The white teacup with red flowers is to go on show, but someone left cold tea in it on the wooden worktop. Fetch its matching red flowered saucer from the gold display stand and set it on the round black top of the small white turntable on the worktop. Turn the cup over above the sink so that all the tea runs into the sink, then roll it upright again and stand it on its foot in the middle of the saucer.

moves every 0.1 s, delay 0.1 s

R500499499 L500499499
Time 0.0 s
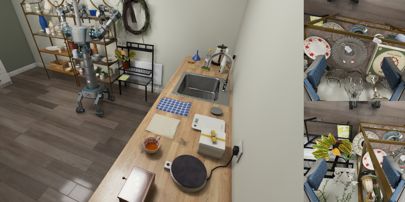C534 R324615903500600500402500521096e384575852 L250618937499600500403499523096e178577905

B498498500
B492493500
R500498497 L500498497 B484486499
B476479499
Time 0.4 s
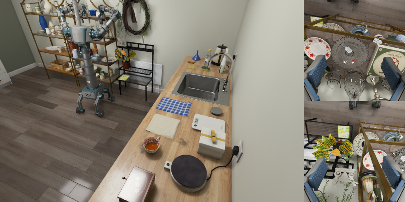C534 R324616900500600499402501521096e386575848 L250619935500600499403500523096e180577901

B469473498
B462467498
B457463498
L503498498 B453460498
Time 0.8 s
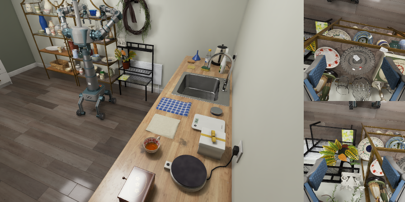C534 R336615880500600499402500522096e397576828 L262618916499600499403500523096e192577883

B450458497
B449457497
B448457498
B450458498
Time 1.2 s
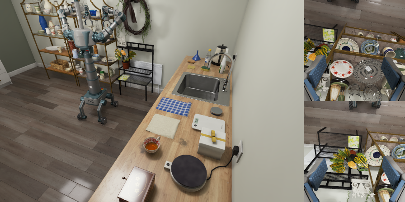C534 R350615854500600499403500523096e409575803 L276618890499600500403499524096e204577858

B452459497
B455462497
B460466498
B467471499
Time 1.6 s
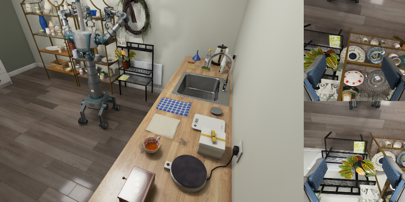C534 R362615830500600500403500523096e421575779 L289618867499600500403499525096e216577836

B473476499
B480483499
B489491499
hold
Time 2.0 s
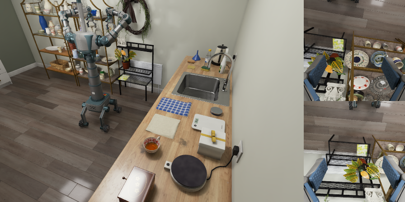C534 R368615819499600500403499524096e426575769 L295618856499600500403499525096e221578826

hold
hold
hold
hold
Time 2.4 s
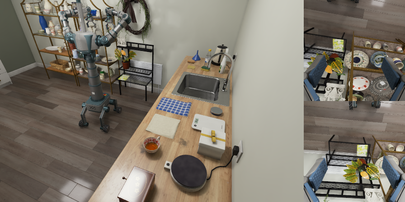C534 R366615821500600499403500524096e425575769 L293618858500600499403500525096e221578826

hold
hold
hold
hold
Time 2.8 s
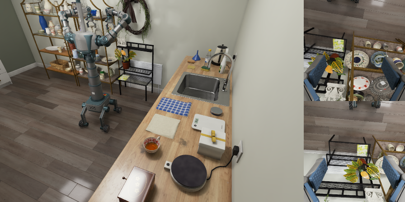C534 R367615820500600499403500524096e426575768 L294618857499600499403499525096e222577826

hold
L499499499
L500501503501501499500
L501506512504504498500
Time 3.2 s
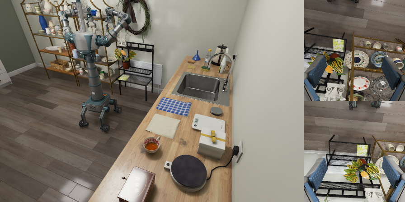C534 R367615820500600499403500524096e426575768 L294618857500600500403500526096e222578826

L503513523507508497500
L504520535510511497500
L504525545513515497500e498524516
L503530553517518497500e496530518
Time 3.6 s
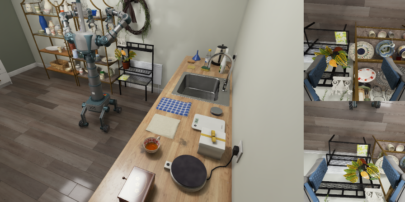C534 R367615820500600500403500524096e426575768 L296627872505599513409499541096e221584831

L501534559520521498500e495534518
L499536562523524500500e493537516
L496537563526526504500e493540515
L494537561528527507500e492542513
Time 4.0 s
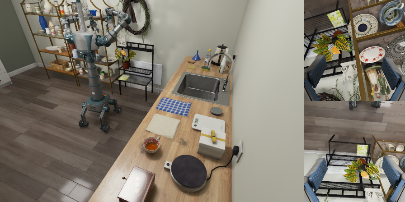C534 R367615820500600499403500524096e426575768 L295643898513591539428481567096e219600838

L492536556528528511500e491543510
L490535548528528514500e489543506
L489533540527527516500e489541503
L489530532526526518500e490537501
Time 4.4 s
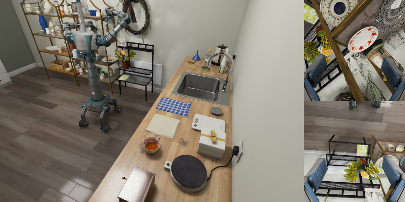C534 R367615820500600499403500524096e426575768 L291659920518574565467443575096e214617840

Re499500502 L490527524523523519500e491532499
L491523517520520517500e494528499
L493519511516516515500e493523497
L495514506512512512500e496517498
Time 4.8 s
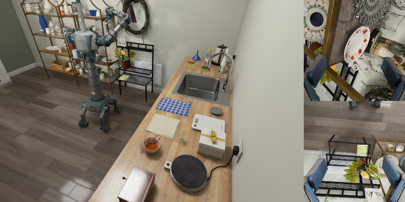C534 R367615820500600499403500524096e426575768 L287670929523559577506420560096e211629839

L497508503508508508500e497511498
L499503500504504504500
hold
hold
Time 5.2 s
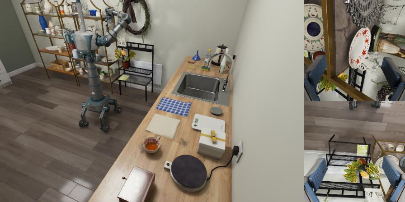C534 R367615820500600499403500524096e426575768 L286673930524556579517417553096e209631839

hold
hold
L501496498
L502496497
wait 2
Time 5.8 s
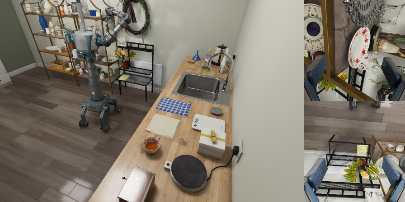C534 R367615820500600499403500524096e426575768 L287672929524556579516417553096e209631839

L500498499500500500460
L501499499501501500460
L501500500501502500460
L502501501500503500460
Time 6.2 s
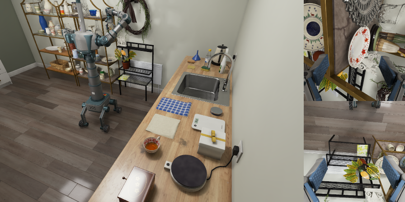C534 R367615820500600499403500524096e426575768 L287672929525555580517417552073e209631839

L502502502500504500460
L503503502500505500479
L503505502500506500500
L505508504501506500500
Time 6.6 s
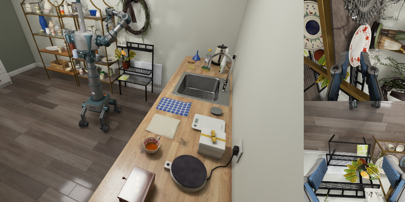C534 R367615820500600499403500524096e426575768 L288674931530555578520417551022e210632839

L507511506501507500500
L509514509501508500500
L510516511501508501500
L511515512500507501500
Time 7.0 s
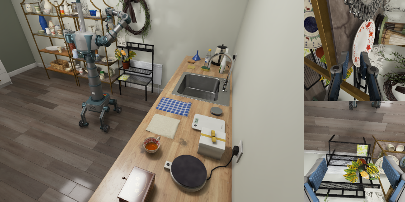C534 R367615820500600499403500524096e426575768 L291680935538555574526416548022e213634841

L510511512500504500500
L509506512501502500500
L508503510
L507501509500500500500
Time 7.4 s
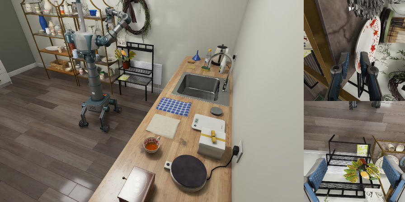C534 R367615820500600500403500524096e426575768 L295685940543555572529416546021e220635844

L507500508500500500478
L505500506
L503499504
L501497501
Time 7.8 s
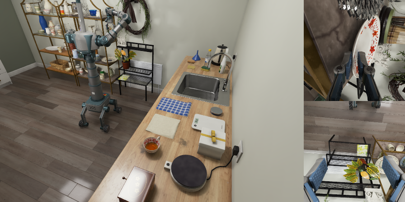C534 R367615820500600499403500524096e426575768 L297686944543555572529416546003e224635846

hold
hold
hold
hold
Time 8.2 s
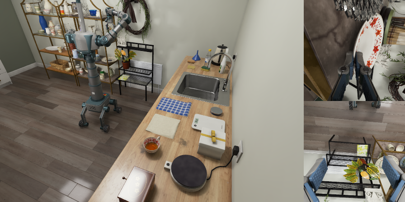C534 R367615820500600499403500524096e426575768 L297686945542555572530416546003e224635846

L500494499
L499490498
L497484497
L494480496
L486480494e489488496
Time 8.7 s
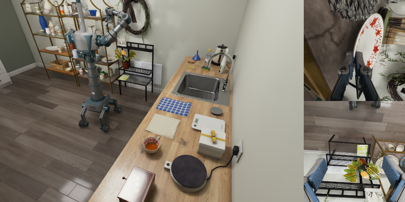C534 R367615820500600499403500524096e426575768 L297681944542555572530416546003e222632845

L477481491e481487492
L472480486
L470479482
L474472479
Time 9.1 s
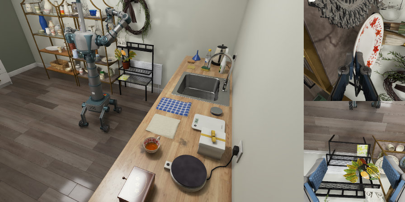C534 R367615820500600499403500524096e426575768 L287674940542555572530416546003e211626839

L480465477
L486461476
L489463477
L493471482
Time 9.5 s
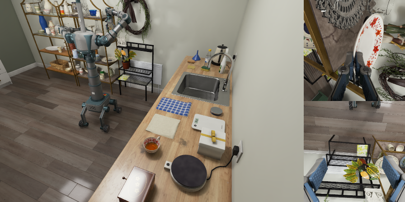C534 R367615820500600499403500524096e426575768 L278660931542555572529416546003e200621832

L496480488
L499490494
hold
hold
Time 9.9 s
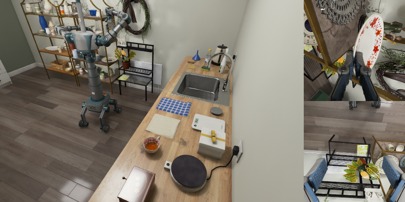C534 R367615820500600499403500524096e426575768 L276654927542555572529416546003e198620829

hold
L501497498 B499500500
B492501500
B478502500
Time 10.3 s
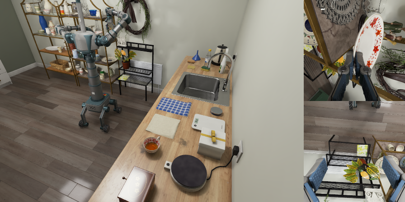C534 R367616820500600499403500524096e426575767 L276654926542555572530417547003e197620828

B462504500
B451506500
B446507500
B446507500
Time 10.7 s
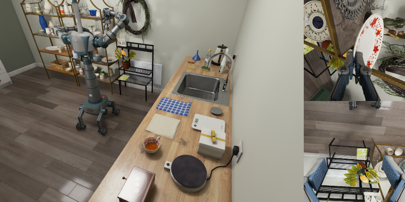C534 R360615800500600500403500524096e419575749 L269653907542555572530416546003e190620810

B451506500
B463504500
B478502500
B491499498
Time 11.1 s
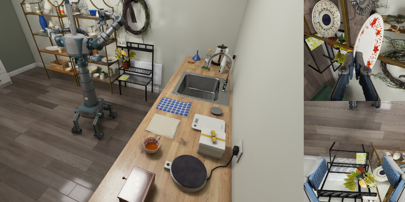C534 R352615784500600500403500524096e413575733 L262653891543554572529416546003e185620795

L505500502500500500500 B493494491
L504499501 B487487478
B477480464
B469474452
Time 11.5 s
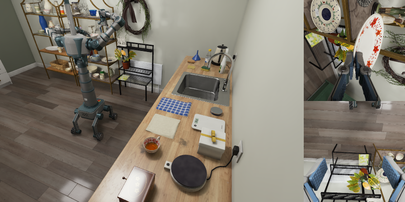C534 R360616777500600498405501530096e418576718 L277655889547555569532417545003e194620795

B461469442
B455465434
B451462429
B449462426
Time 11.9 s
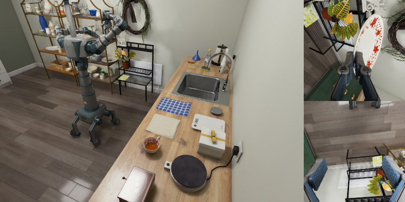C534 R382615739499600499412500547096e427576672 L322653865559555559540417538003e221620791

B449462424
B450463426
B453465431
B458468438
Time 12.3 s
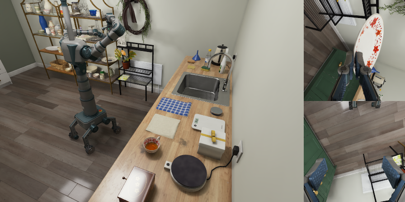C534 R396615694499600500424500565096e424575621 L364653830571555545547416528003e249620780

B465472447
B473477458
B481484471
B490492484
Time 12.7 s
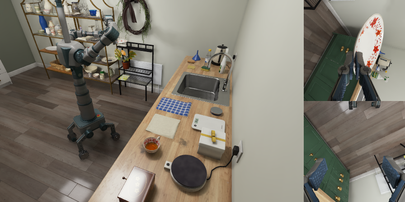C534 R399615666499600500434499575096e418575591 L386653805576555536551416521003e265620771

B497496494
B502495494
B504489489
B506482482
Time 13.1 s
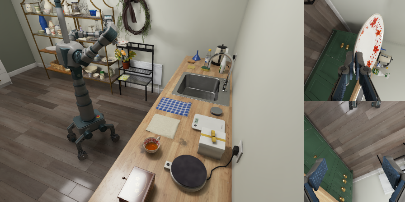C534 R400615664500600499436501577096e418575586 L390654804577555533551416521003e270620770

B507475475
B508469468
B509464462
B511459456
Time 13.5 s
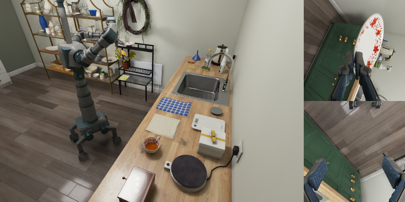C534 R414615647500600500443500582096e424576566 L417653787580555526553416515003e295620765

B512455451
B513451446
B513447441
B514443437
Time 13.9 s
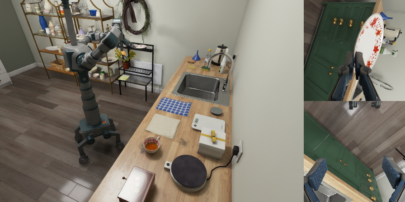C534 R432615617499600500457500590096e429576536 L457654754583555512554416507003e332620753

B515439433
L499497496 B516435430
B516432427
B516430425
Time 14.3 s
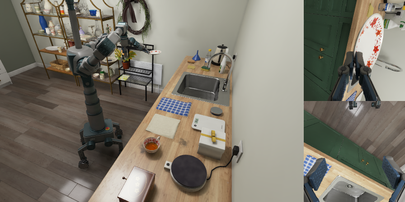C534 R447615574499600500477500597096e427576495 L501654703583555495555416495003e379620728

B516429423
B516429423
B517429422
B517429423
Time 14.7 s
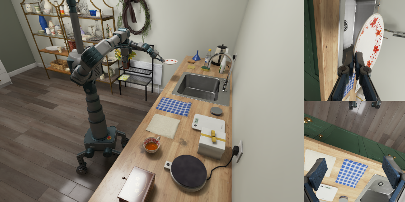C534 R453615523499600500500500600096e416575452 L535654636580555476552416483003e422620689

B516429424
B516430425
B516432426
B515435429
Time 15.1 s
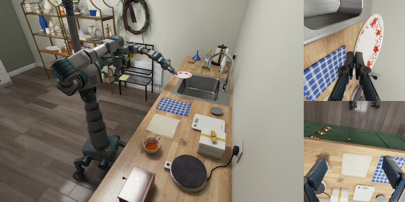C534 R448615474499600500522500597096e396575413 L554654565572555458547416471003e455620643

B515437432
B514441436
B514444439
B513449444
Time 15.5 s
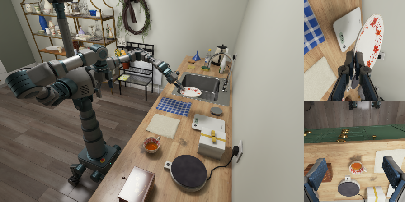C534 R434615433499600501541500591096e372575384 L556654502563555445540417463003e474620598

B512453449
B510458454
B509464460
B509469466
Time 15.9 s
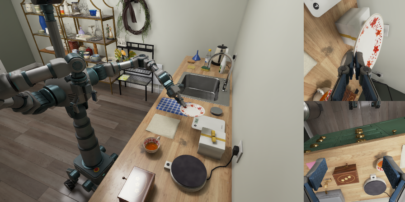C534 R419616405500600501554499584096e351575367 L549653457555555437535417457003e482620563

B507475472
B506481479
B504487485
B502492492
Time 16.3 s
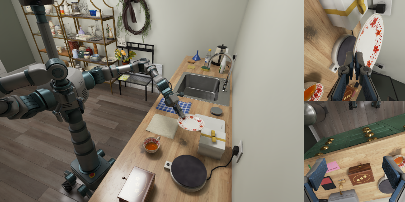C534 R411615393500600501559500581096e341575359 L544653436550555433532416455003e485620547

hold
hold
hold
hold
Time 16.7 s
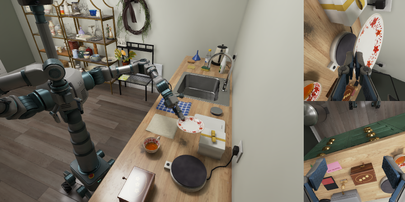C534 R411615393500600500560500580096e340575359 L544653435550555433531416455003e485620546

hold
hold
hold
hold
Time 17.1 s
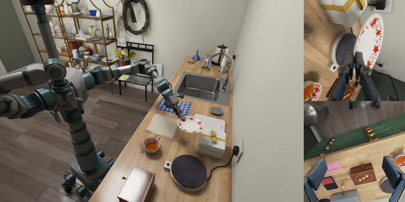C534 R411615393499600500560500580096e340575359 L544654435550555433531416455003e485620545

hold
hold
L496500495500499500500
L493502488500498500500
L488505477500496500500
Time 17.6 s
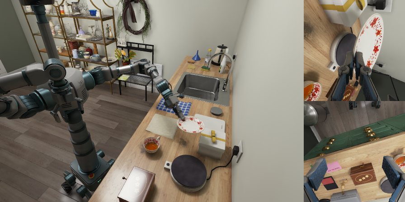C534 R411615393499600500560500580096e340575359 L544654434550555434532417455003e485620543

L485508469499494500500
L482511461499493500500
L480513457500493500500
L479514456500492500500
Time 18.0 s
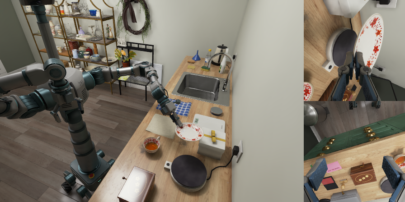C534 R411615393499600500560500580096e340575359 L538659419556555438537417459003e489622528

L479514456500492500500e502507448
L483516459500493500500e499508449
L488518464500495500500e496510455
L496522471500496501500e495513462
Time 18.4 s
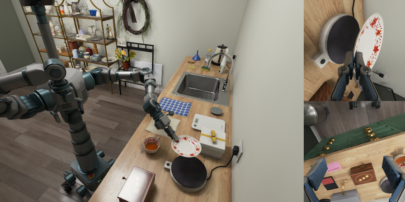C534 R411616393499600500560500580096e340575359 L531667401562556446542417462003e489626508

L503525477e494513469
L508531485501499501500e495518475
L512523490
L509519495501500501500
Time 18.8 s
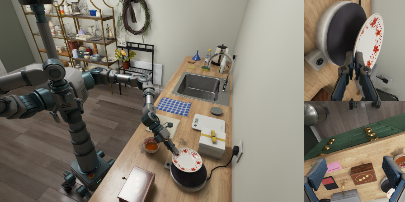C534 R410616393500600500560500580096e340575359 L533679391563558448545418463003e487632497

L506509498
L501503500
L500500502
hold
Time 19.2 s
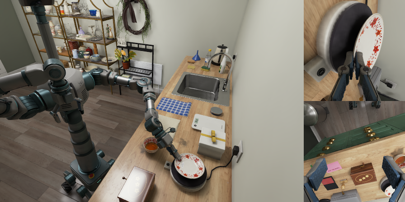C534 R410615393500600500560500580096e340575359 L536683389562559448545419462003e487634495

hold
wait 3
L500498502
hold
hold
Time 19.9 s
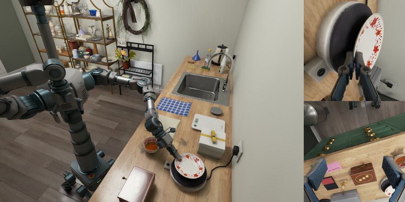C534 R411615393500600500560500580096e340575359 L536683390562559449545419462003e487634495

hold
L499499501
L498501501
L497502500
L497502500
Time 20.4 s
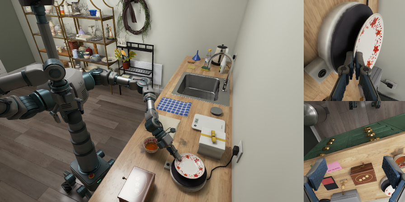C534 R411615393500600500560500580096e340575359 L536685390562559448545419462003e487634495

L498502500
L499503501
L499503501
L499503501
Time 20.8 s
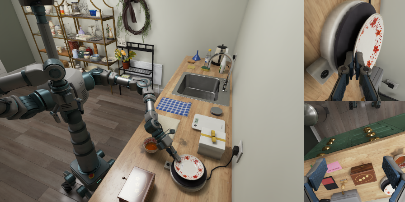C534 R411615393500600500560500580096e340575359 L535687389562559448545419462003e486636494

L499503501
L499503501
L499503501
L499497501
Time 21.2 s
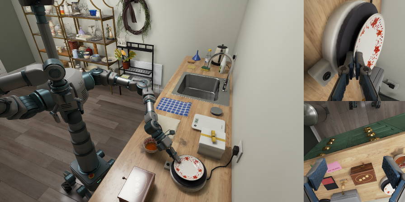C534 R410615393500600500560500580096e340575359 L535688389563558448544418463003e486637494

hold
hold
hold
hold
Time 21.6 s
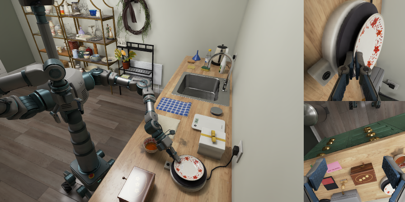C534 R411615393500600500560500580096e340575359 L535688389562559448545419462003e486636494

hold
hold
L500498501500500500510
L500498501500500500508
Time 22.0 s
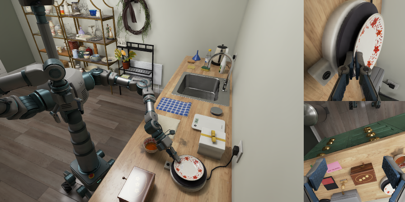C534 R410615393500600500560500580096e340575359 L535688389562559449545419462006e486636494

hold
L498500502
hold
hold
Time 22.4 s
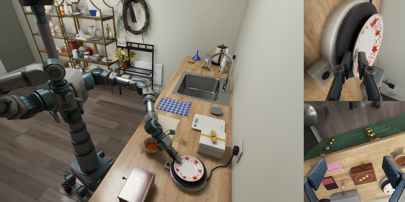C534 R410615393500600500560500580096e340575359 L535687389562559448545419462013e486636494

L499498501
L499497502
L497495503
L494493506
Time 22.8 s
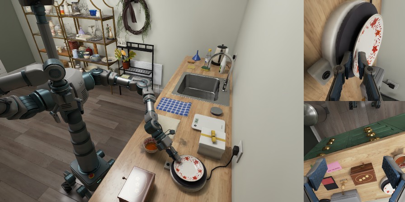C534 R410615393500600500560500580096e340575359 L535687390562559449545419462014e486636495

L491490508
L489484510
L487476512500501500522
L487468513500501499500
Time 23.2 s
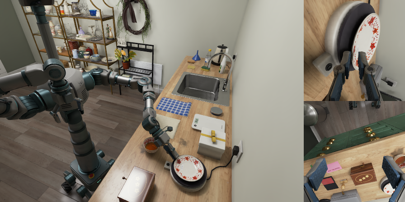C534 R410615393500600500560500580096e340575359 L531681394562559448545419462016e488633500

L488467512500503498500
L491473511501506495500
L494483511502510492500
L497492510502513490500e502494518
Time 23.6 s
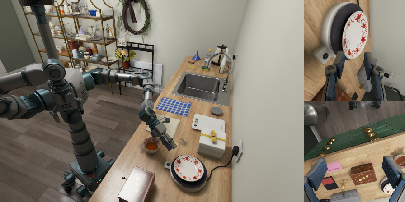C534 R410615393500600500560500580096e340575359 L527670398562555444535417457036e489628508

L498496510502514489500
L498498510502514488500
L498499510502515488500
L498498510502515488500
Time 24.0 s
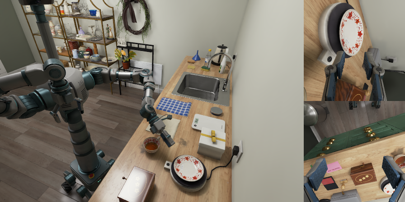C534 R410615393500600500560500580096e340575359 L526670402557547433511414449036e490627517

L498498510501515488500
L497498510502515489500
L498498511502514489500
L497498510502514488500
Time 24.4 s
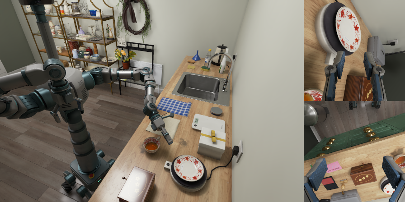C534 R411615393500600500560500580096e340575359 L525669406548540422484416447036e489627526

L497500510502515488500
L497498510502515488500
L497498510502515488500
L497498510502515488500
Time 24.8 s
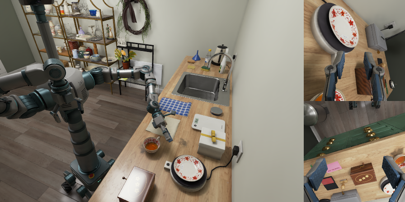C534 R411615393500600500560500580096e340575359 L524670410537535414458424451036e489627533

L498498510502514489500
L497498510502514489500
L497498510502515488500
L497498510502515488500
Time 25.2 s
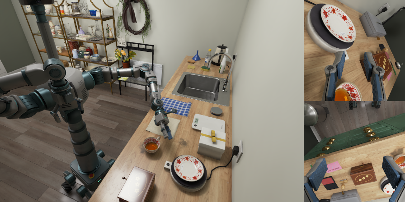C534 R411615393500600500560500580096e340575359 L523669415523533408436434460036e488625537

L497499509502515488500
L497499510502515488500
L497499510502514488500
L496498510502514489500
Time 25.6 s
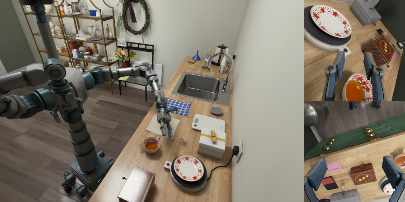C534 R411615393500600500560500580096e340575359 L523670419508533406418449474036e487625539

L496498510502515489500
L497498510502515488500
L497499510502514488500
L496500510502514488500
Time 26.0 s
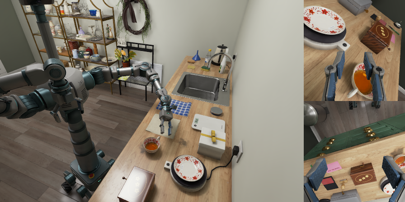C534 R411615393500600500560500580096e340575359 L522670423494536407407464492036e487624540

L495502511502515488500
L494504511502515488500
L494505512502515488500
L494506512502514489500
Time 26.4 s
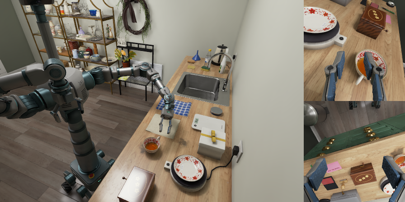C534 R411615393500600500560500580096e340575359 L520672428480541411403482513036e487625540

L494507512502514489500
L494507512502514489500
L495506510502512490500
L496503507502509493500
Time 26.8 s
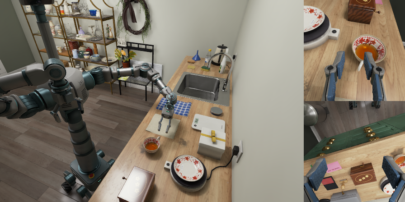C534 R411615393500600500560500580096e340575359 L518676433470548417405496532036e487626539

L496501504501505496500
L498500502500502498500
L498499500
hold
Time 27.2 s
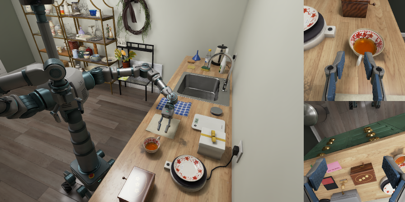C534 R411615393500600500560500580096e340575359 L518677435468549419407500536036e487626539

hold
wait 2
L498498499
hold
hold
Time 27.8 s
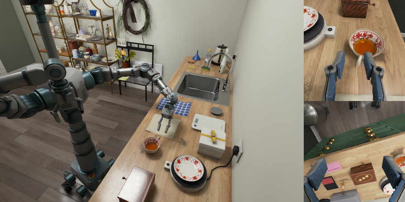C534 R411615393499600500560500580096e340575359 L517676434468549419407500536036e487626539

L498498500
hold
L498498500500500500494
L498499500501502499500
L498501500503504498500
L497504499504507497500
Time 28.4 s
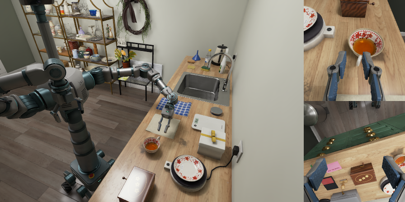C534 R411615393500600500560500580096e340575359 L517677434466551421408500539030e487626538

L496507498506510496500
L495509498508513495500
L495509499508514495500
L495509499508513495500e503497471
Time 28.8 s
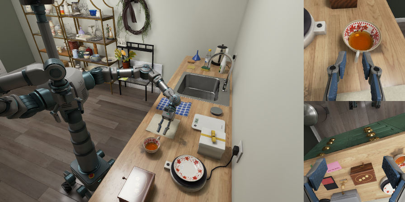C534 R411615393499600500560500580096e340575359 L516681434457561434416501555030e489625529

L495510498507512495500e502498471
L496509498505508496500e502501477
L496510498503505498500
L496510498
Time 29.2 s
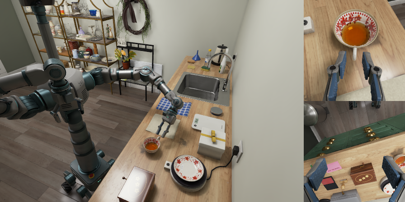C534 R411615393500600500560500580096e340575359 L515686433452568445424500566030e490625520

L496510498501501499470
L496507498
L497504498
L498501499
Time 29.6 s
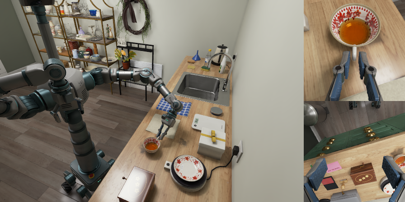C534 R411615393500600500560500580096e340575359 L514690432452569446425500566007e490626519

L498500500
hold
hold
L498497500
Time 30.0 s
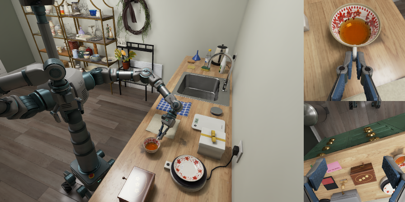C534 R411615393500600500560500580096e340575359 L514690432452569445425500566007e490626519

L498493500500499500500
L498485500500497500500
L499476500499495500500
L499467501499492501500
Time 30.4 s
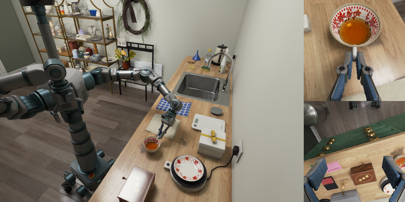C534 R411615393499600500560500580096e340575359 L514685431455569444422500563007e490623522

L499462501499489501500
L499459500499487500500e495475518
L499459500500487500500
L499462500500489501500
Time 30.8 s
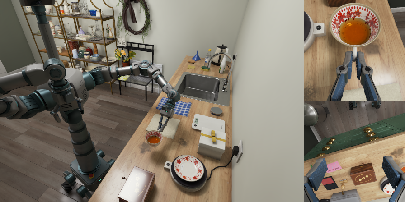C534 R411615393499600500560500580096e340575359 L514669431466569436412500548007e487613530

L499467500499490501500
L499476500499493501500
L498484500499495500500
L498491500
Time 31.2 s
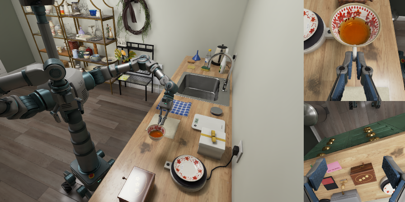C534 R411615393499600500560500580096e340575359 L514659431473568432407500537007e485608535

hold
hold
hold
B500502501
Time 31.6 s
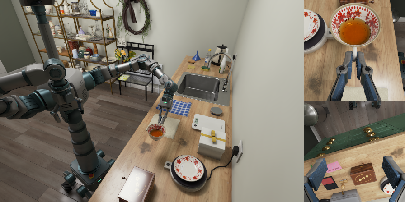C534 R411615393499600500560500580096e340575359 L515659431473568432407500537007e485608535

B500510505
B500520510
B500531516
B499541521
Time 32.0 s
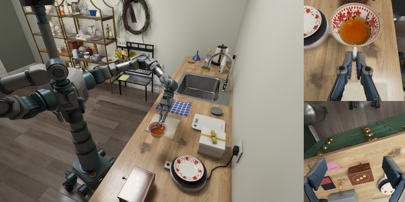C534 R416616398500600501557499582096e348575364 L519658440476569432406500534007e488608545

B499550525
B499557529
B498562532
B498564534
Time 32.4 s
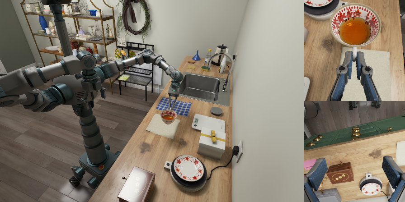C534 R438615425499600500550500587096e372574384 L536659475481568429403500526007e495608576

B498566535
L496497498500500500500 B498567535
L497497498 B497565535
B497562533
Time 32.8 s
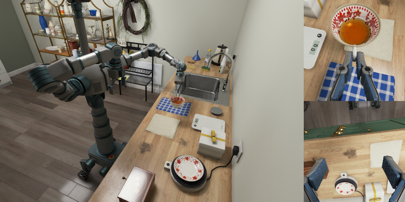C534 R459615457499600500541500591096e396575408 L551659517489568428401500515007e500608612

B498558531
B499552527
B499544523
B499535518
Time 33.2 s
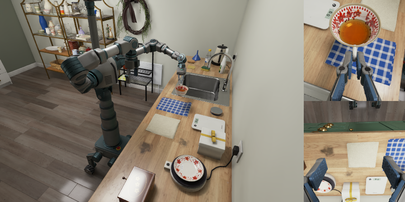C534 R473615485499600500533501594096e414576429 L561659553495568427400500507007e501607641

B500525513
B500514508
hold
hold
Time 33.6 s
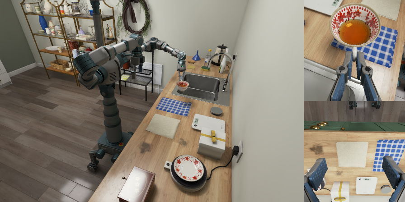C534 R477615494499600500530500595096e419576436 L562659563497568427400500504007e501607650

hold
hold
hold
hold
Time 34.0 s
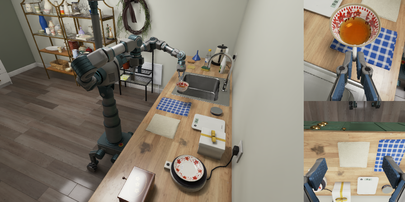C534 R476615491500600501530500595096e420576436 L562658561497569428400500505007e501607650

R500498504 L502499508499498500500 B500500500
L505498511499496500500
L509497517500494500500
L514497523500491500500
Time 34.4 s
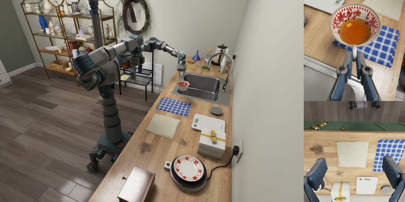C534 R476615493499600500530500595096e420575437 L565659566500569427400500499007e500608653

L519498532499488500500e494509514
L523498539499485500500e492509516
L526500544499484500500e492507514
L527503545500483499500e493507512
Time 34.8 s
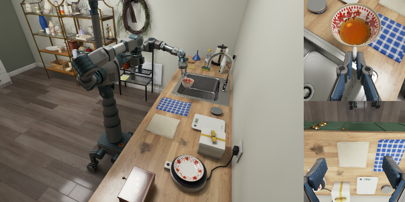C534 R476615492499600500530500595096e420575436 L575659582515568428402499478007e496611659

L527506545500483499500e495512511
L527508544499483500500e497515509
L526511542499484500500
L523512540500485499500
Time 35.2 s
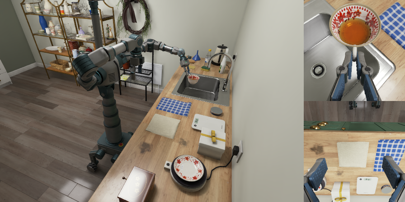C534 R476615492499600500530500595096e420575436 L587663602532568434411499455007e493616664

L519511534500487499500
L515508526500490499500
L510505517500493500500
L506502511499494500500
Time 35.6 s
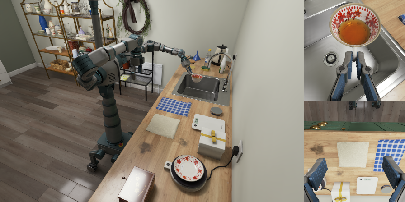C534 R476615492499600500530500595096e420575436 L594668615542568440419499442007e493618665

L500500503496492504500
L494498497492489509500
L491497494488485513500
L491498493484481515500
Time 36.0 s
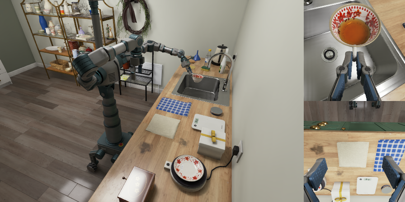C534 R476615492499600500530500595096e420575436 L593669615544567440431483430007e492618666

L491498492480479516500
L491498491477479516500
L491499492475481515500
L492500493474483513500
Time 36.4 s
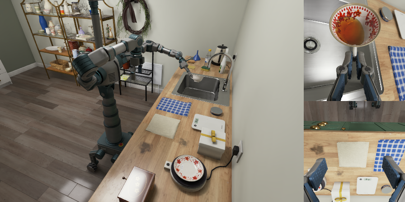C534 R476615492499600500530500595096e420575436 L590670611549557434462446425007e488620670

L494500495474486511500
L495501495474488509500
L496500495474490508500
L496498497473492508500
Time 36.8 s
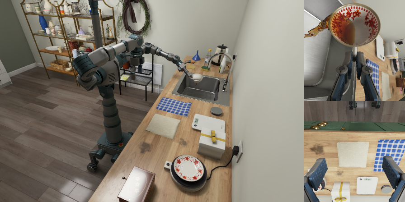C534 R476615492499600500530500595096e420575436 L589671609556537426486416447007e485628674

L496496497472494507500
L497494498471495506500
L498492498469496506500
L499491499467498507500
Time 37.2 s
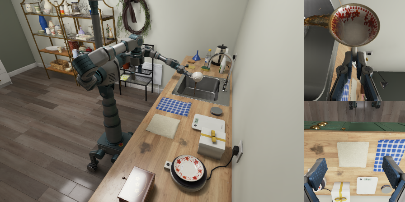C534 R476615492499600500530500595096e420575436 L588670609559509420498401487007e483638675

L499489500465500509500
L499487501466502512500
L500486502469505517500e508506491
L501486504472507523500
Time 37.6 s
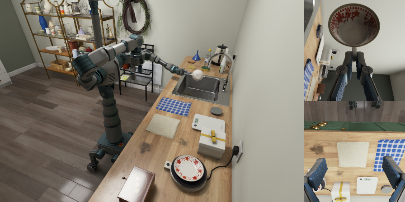C534 R476615492499600500530500595096e420576436 L589666609559480422517408536007e485644672

L502485505474509527500
L503487506475510530500
L505489507476510531500
L506491507478509530500
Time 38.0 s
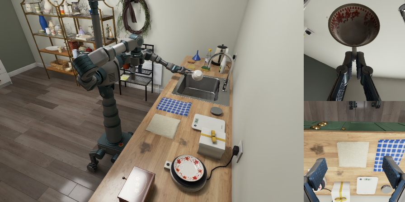C534 R476615492499600500530500595096e420576436 L591661612558476422557444560007e487642671

L506492506480508527500
L505494505482508524500
L504495504486506518500
L503496502490504512500
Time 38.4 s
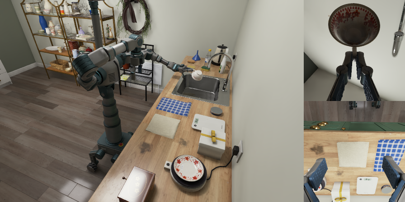C534 R476615492499600500530500595096e420576436 L594659615558476422577484562007e489641669

L501497501495502506500
hold
hold
hold
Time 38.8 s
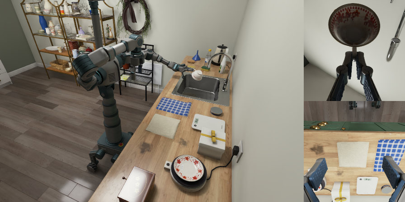C534 R476615492499600500530500595096e420576436 L594659615558476422578491562007e489641669

L495498495504498495500
L492499492508496489500
L490500491514494481500e497498502
L489501491519492474500
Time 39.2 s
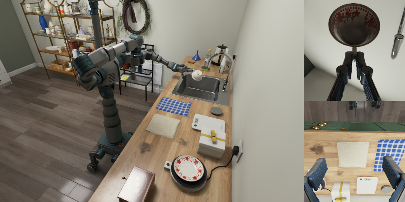C534 R476615492499600500530500595096e420576436 L592660613559476423572472563007e488641670

L489503490522490469500
L490506491525490466500
L491506492527490465500
L491506493529490465500
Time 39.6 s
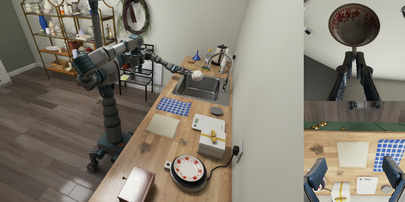C534 R476615492499600500530500595096e420576436 L589663609559477422538423551007e486643672

L492507495533492469500
L492507497538494475500
L493505499541498482500
L494502501542501488500
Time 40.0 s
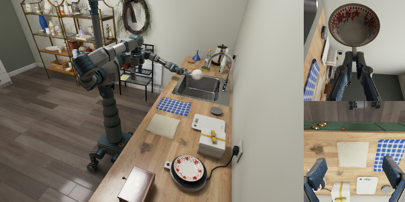C534 R476615492499600500530500595096e420575436 L586667608559500420501400501007e482639676

L495498503541504490500e499471504
Re503500501 L496494505541508489500e502469500
Re503501501 L497491507541511488500e504471497
L498488510541515485500e505475494
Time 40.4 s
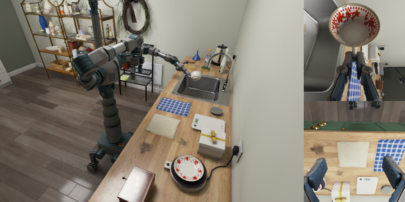C534 R476615492499600500530500595096e420576436 L585666610554540426484418445007e481627677

L498484511540520482500e507477492
L499484513537524480500e508482491
L499484514532526479500
L499485513526525479500
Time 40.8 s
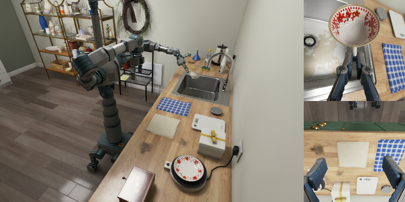C534 R476615492499600500530500595096e420576436 L585661617546564438444466424007e483619674

L499486512520523481500
L497486510514518485500
L495487507508512490500
L496490504504506494500
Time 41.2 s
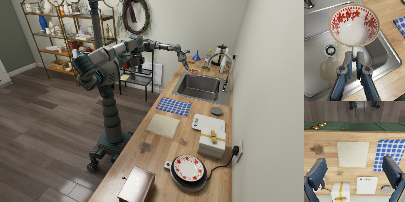C534 R476615492499600500530500595096e420576436 L584656621544568441421498438007e483619675

L497495501501502498500
L498498499
hold
B499499499
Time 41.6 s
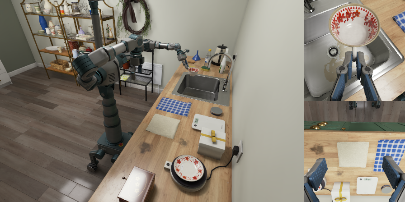C534 R476615492499600500530500595096e420576436 L584655622544568441420499440007e483619675

B495492489
B488480473
B481467457
B475458444
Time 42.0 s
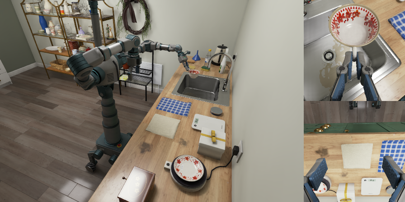C534 R466615484499600499537501593096e403576429 L583657605539568438416498446007e484618663

B471453436
B469452434
B471456438
B476465448
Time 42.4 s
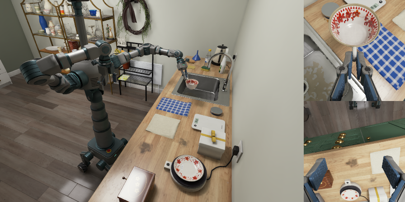C534 R429616454500600501554499584096e360577416 L567654551527569433407500463007e484618631

B483476462
B491488480
B499494490
B505488484
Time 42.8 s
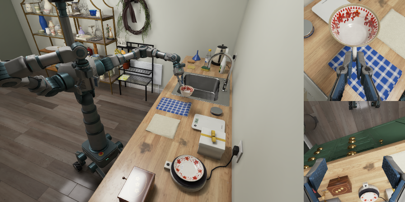C534 R415615449500600501561499580096e346575417 L560654534522568430405500470007e484619619

B510474470
B513460456
B516448445
B518441436
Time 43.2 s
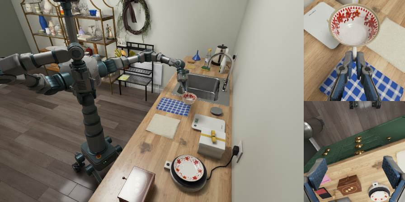C534 R403615433498600499570502572096e324577405 L558657500512568427402498482007e488618590

L487491490501500498500 B519439432
L493495498 B519441431
B518446434
B515453441
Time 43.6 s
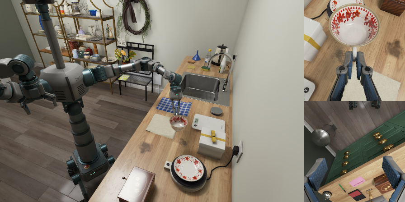C534 R366616398501600501583499556096e288577391 L531654433499569428400501503007e487618540

B512462452
B509472465
B506484479
hold
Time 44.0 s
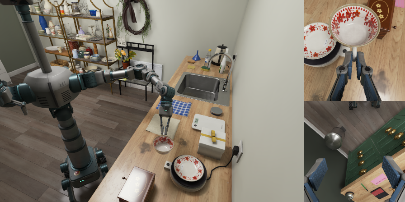C534 R347616388500600501589499546096e271575389 L515655404491569428401500513007e482619514

hold
hold
hold
hold
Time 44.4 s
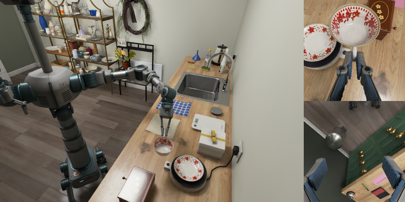C534 R351615390499600500589501546096e271575389 L518656406490568427401499513007e483619514

hold
hold
hold
hold
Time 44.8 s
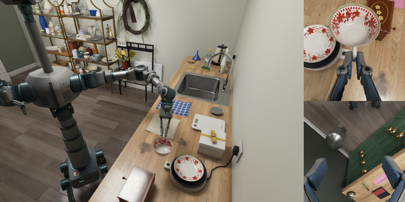C534 R349615388500600501589500546096e270576389 L517655404490568428401500513007e482619514

hold
L506500500500498500500
R499499501 L513501499500495500500
L524502497499492500500
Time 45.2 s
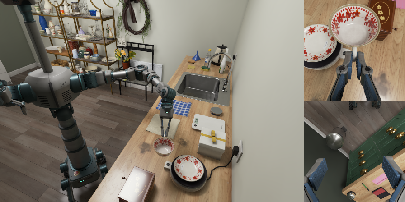C534 R349615389500600500589500546096e270576389 L520656404492569428401499510007e482619513

L533504496499489499500
L540507494500486499500
L543509493500485500500
L537513492499487500500
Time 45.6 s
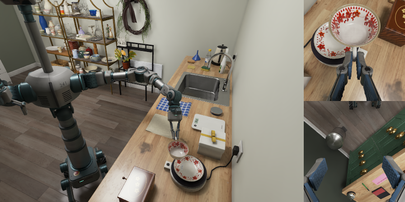C534 R349615389500600500589500546096e270576389 L537660402505569427400499492007e483619504

L528517491499490499500
L517519490499494498500
L507519490500497499500
L501515493
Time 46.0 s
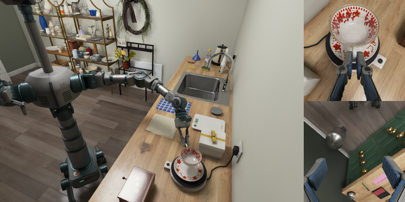C534 R349615389500600500589500546096e270576389 L546669398513568428402500482007e483623494

L499509496
L499503499
hold
hold
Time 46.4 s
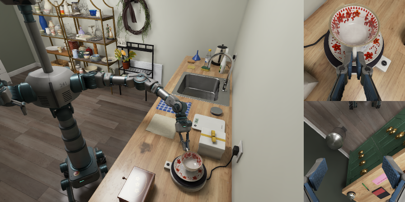C534 R349615389500600500589500546096e270576389 L547672396513568428402500482007e483624492

hold
hold
hold
L497497501
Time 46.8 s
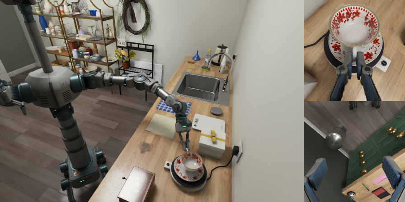C534 R349615389500600501589500546096e270576389 L547672396513569428402500482007e483624492

L496497501
hold
hold
hold
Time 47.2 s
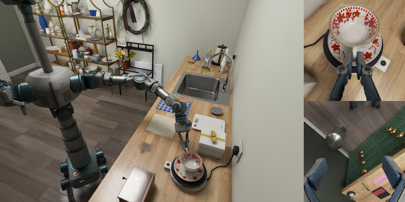C534 R349615389500600501589500546096e270576389 L546672396513569428402500482007e483624492

L498499501
L497502501
L496505501499500499500
L496508501
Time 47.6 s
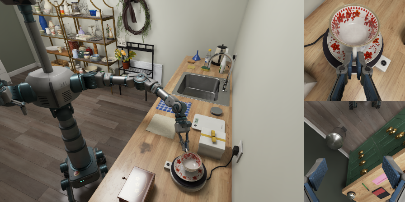C534 R349615389500600501589500546096e270576389 L546674396513568428402500482007e483625493

L497507501
L497505501
L497503501
L498501501
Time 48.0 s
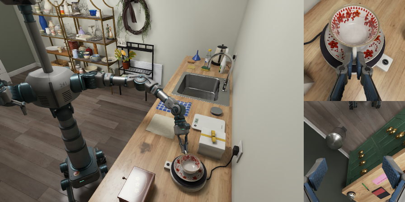C534 R349615389500600501589500546096e270576389 L545678396514568428402500482007e483627493

hold
hold
hold
L498499501501499500525
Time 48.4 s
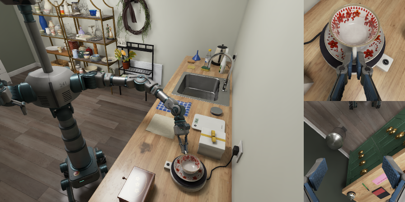C534 R349615389500600500589500546096e270576389 L545678396514568428402500482007e483627493

hold
L498498500500500500500
hold
hold
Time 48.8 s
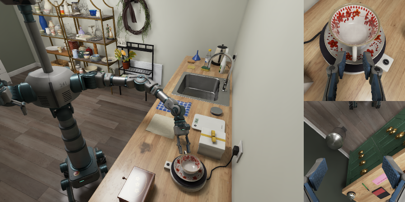C534 R349615389500600501589500546096e270576389 L545678396514568428402500481032e483627493

hold
L498497501
L498496502
L498495503
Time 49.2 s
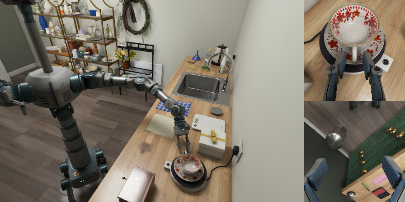C534 R349615389500600501589500546096e270576389 L545678396514568428402500481032e483627493

L497493507
L496489512
L495483519497500499500e501493522
L494478525494500499528e501492533
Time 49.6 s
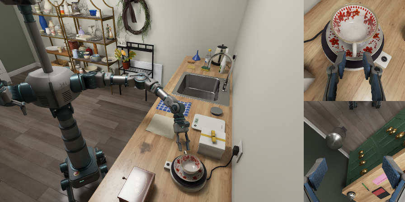C534 R349615388500600501589500546096e270576389 L544674401514567427402500481032e483624500

L493472531489500498500e500500546
L492468535485500498500
L492466536484501497500
L493467534484501497500
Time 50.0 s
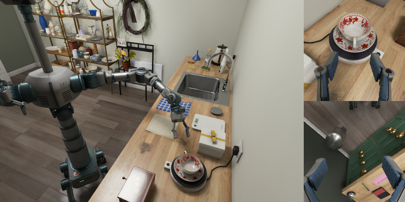C534 R349615389500600501589500546096e270576389 L542662415517551416402500481060e481626523

L494474525487500498500
L495483516491500499500
L496490507
hold
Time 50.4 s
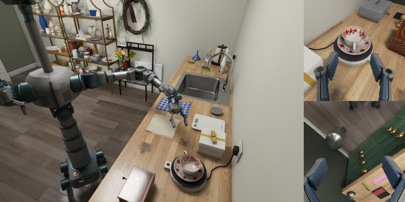C534 R349615389500600500589500546096e270576389 L540655423518538409402500481060e478629533

hold
L499498501
hold
hold
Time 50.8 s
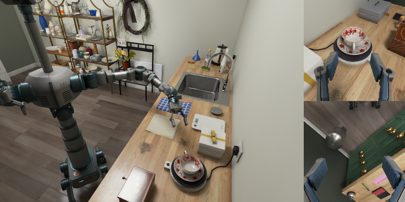C534 R349615389500600501589500546096e270576389 L540654423518538409402500481060e478629533

hold
hold
hold
hold
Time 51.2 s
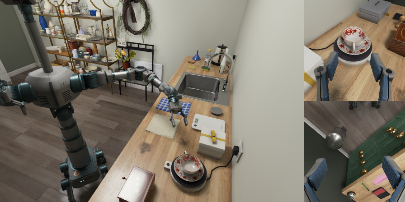C534 R349615389500600501589500546096e270576389 L540654423518538409402500481060e478629533

hold
hold
hold
hold
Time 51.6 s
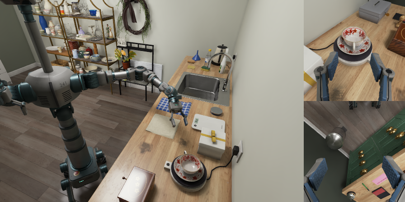C534 R349615389500600500589500546096e270576389 L540655423518538409402500481060e478629533

hold
hold
hold
hold
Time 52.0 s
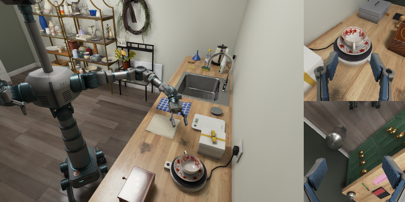C534 R349615389500600500589500546096e270576389 L540655423518538409402500481060e478629533

done
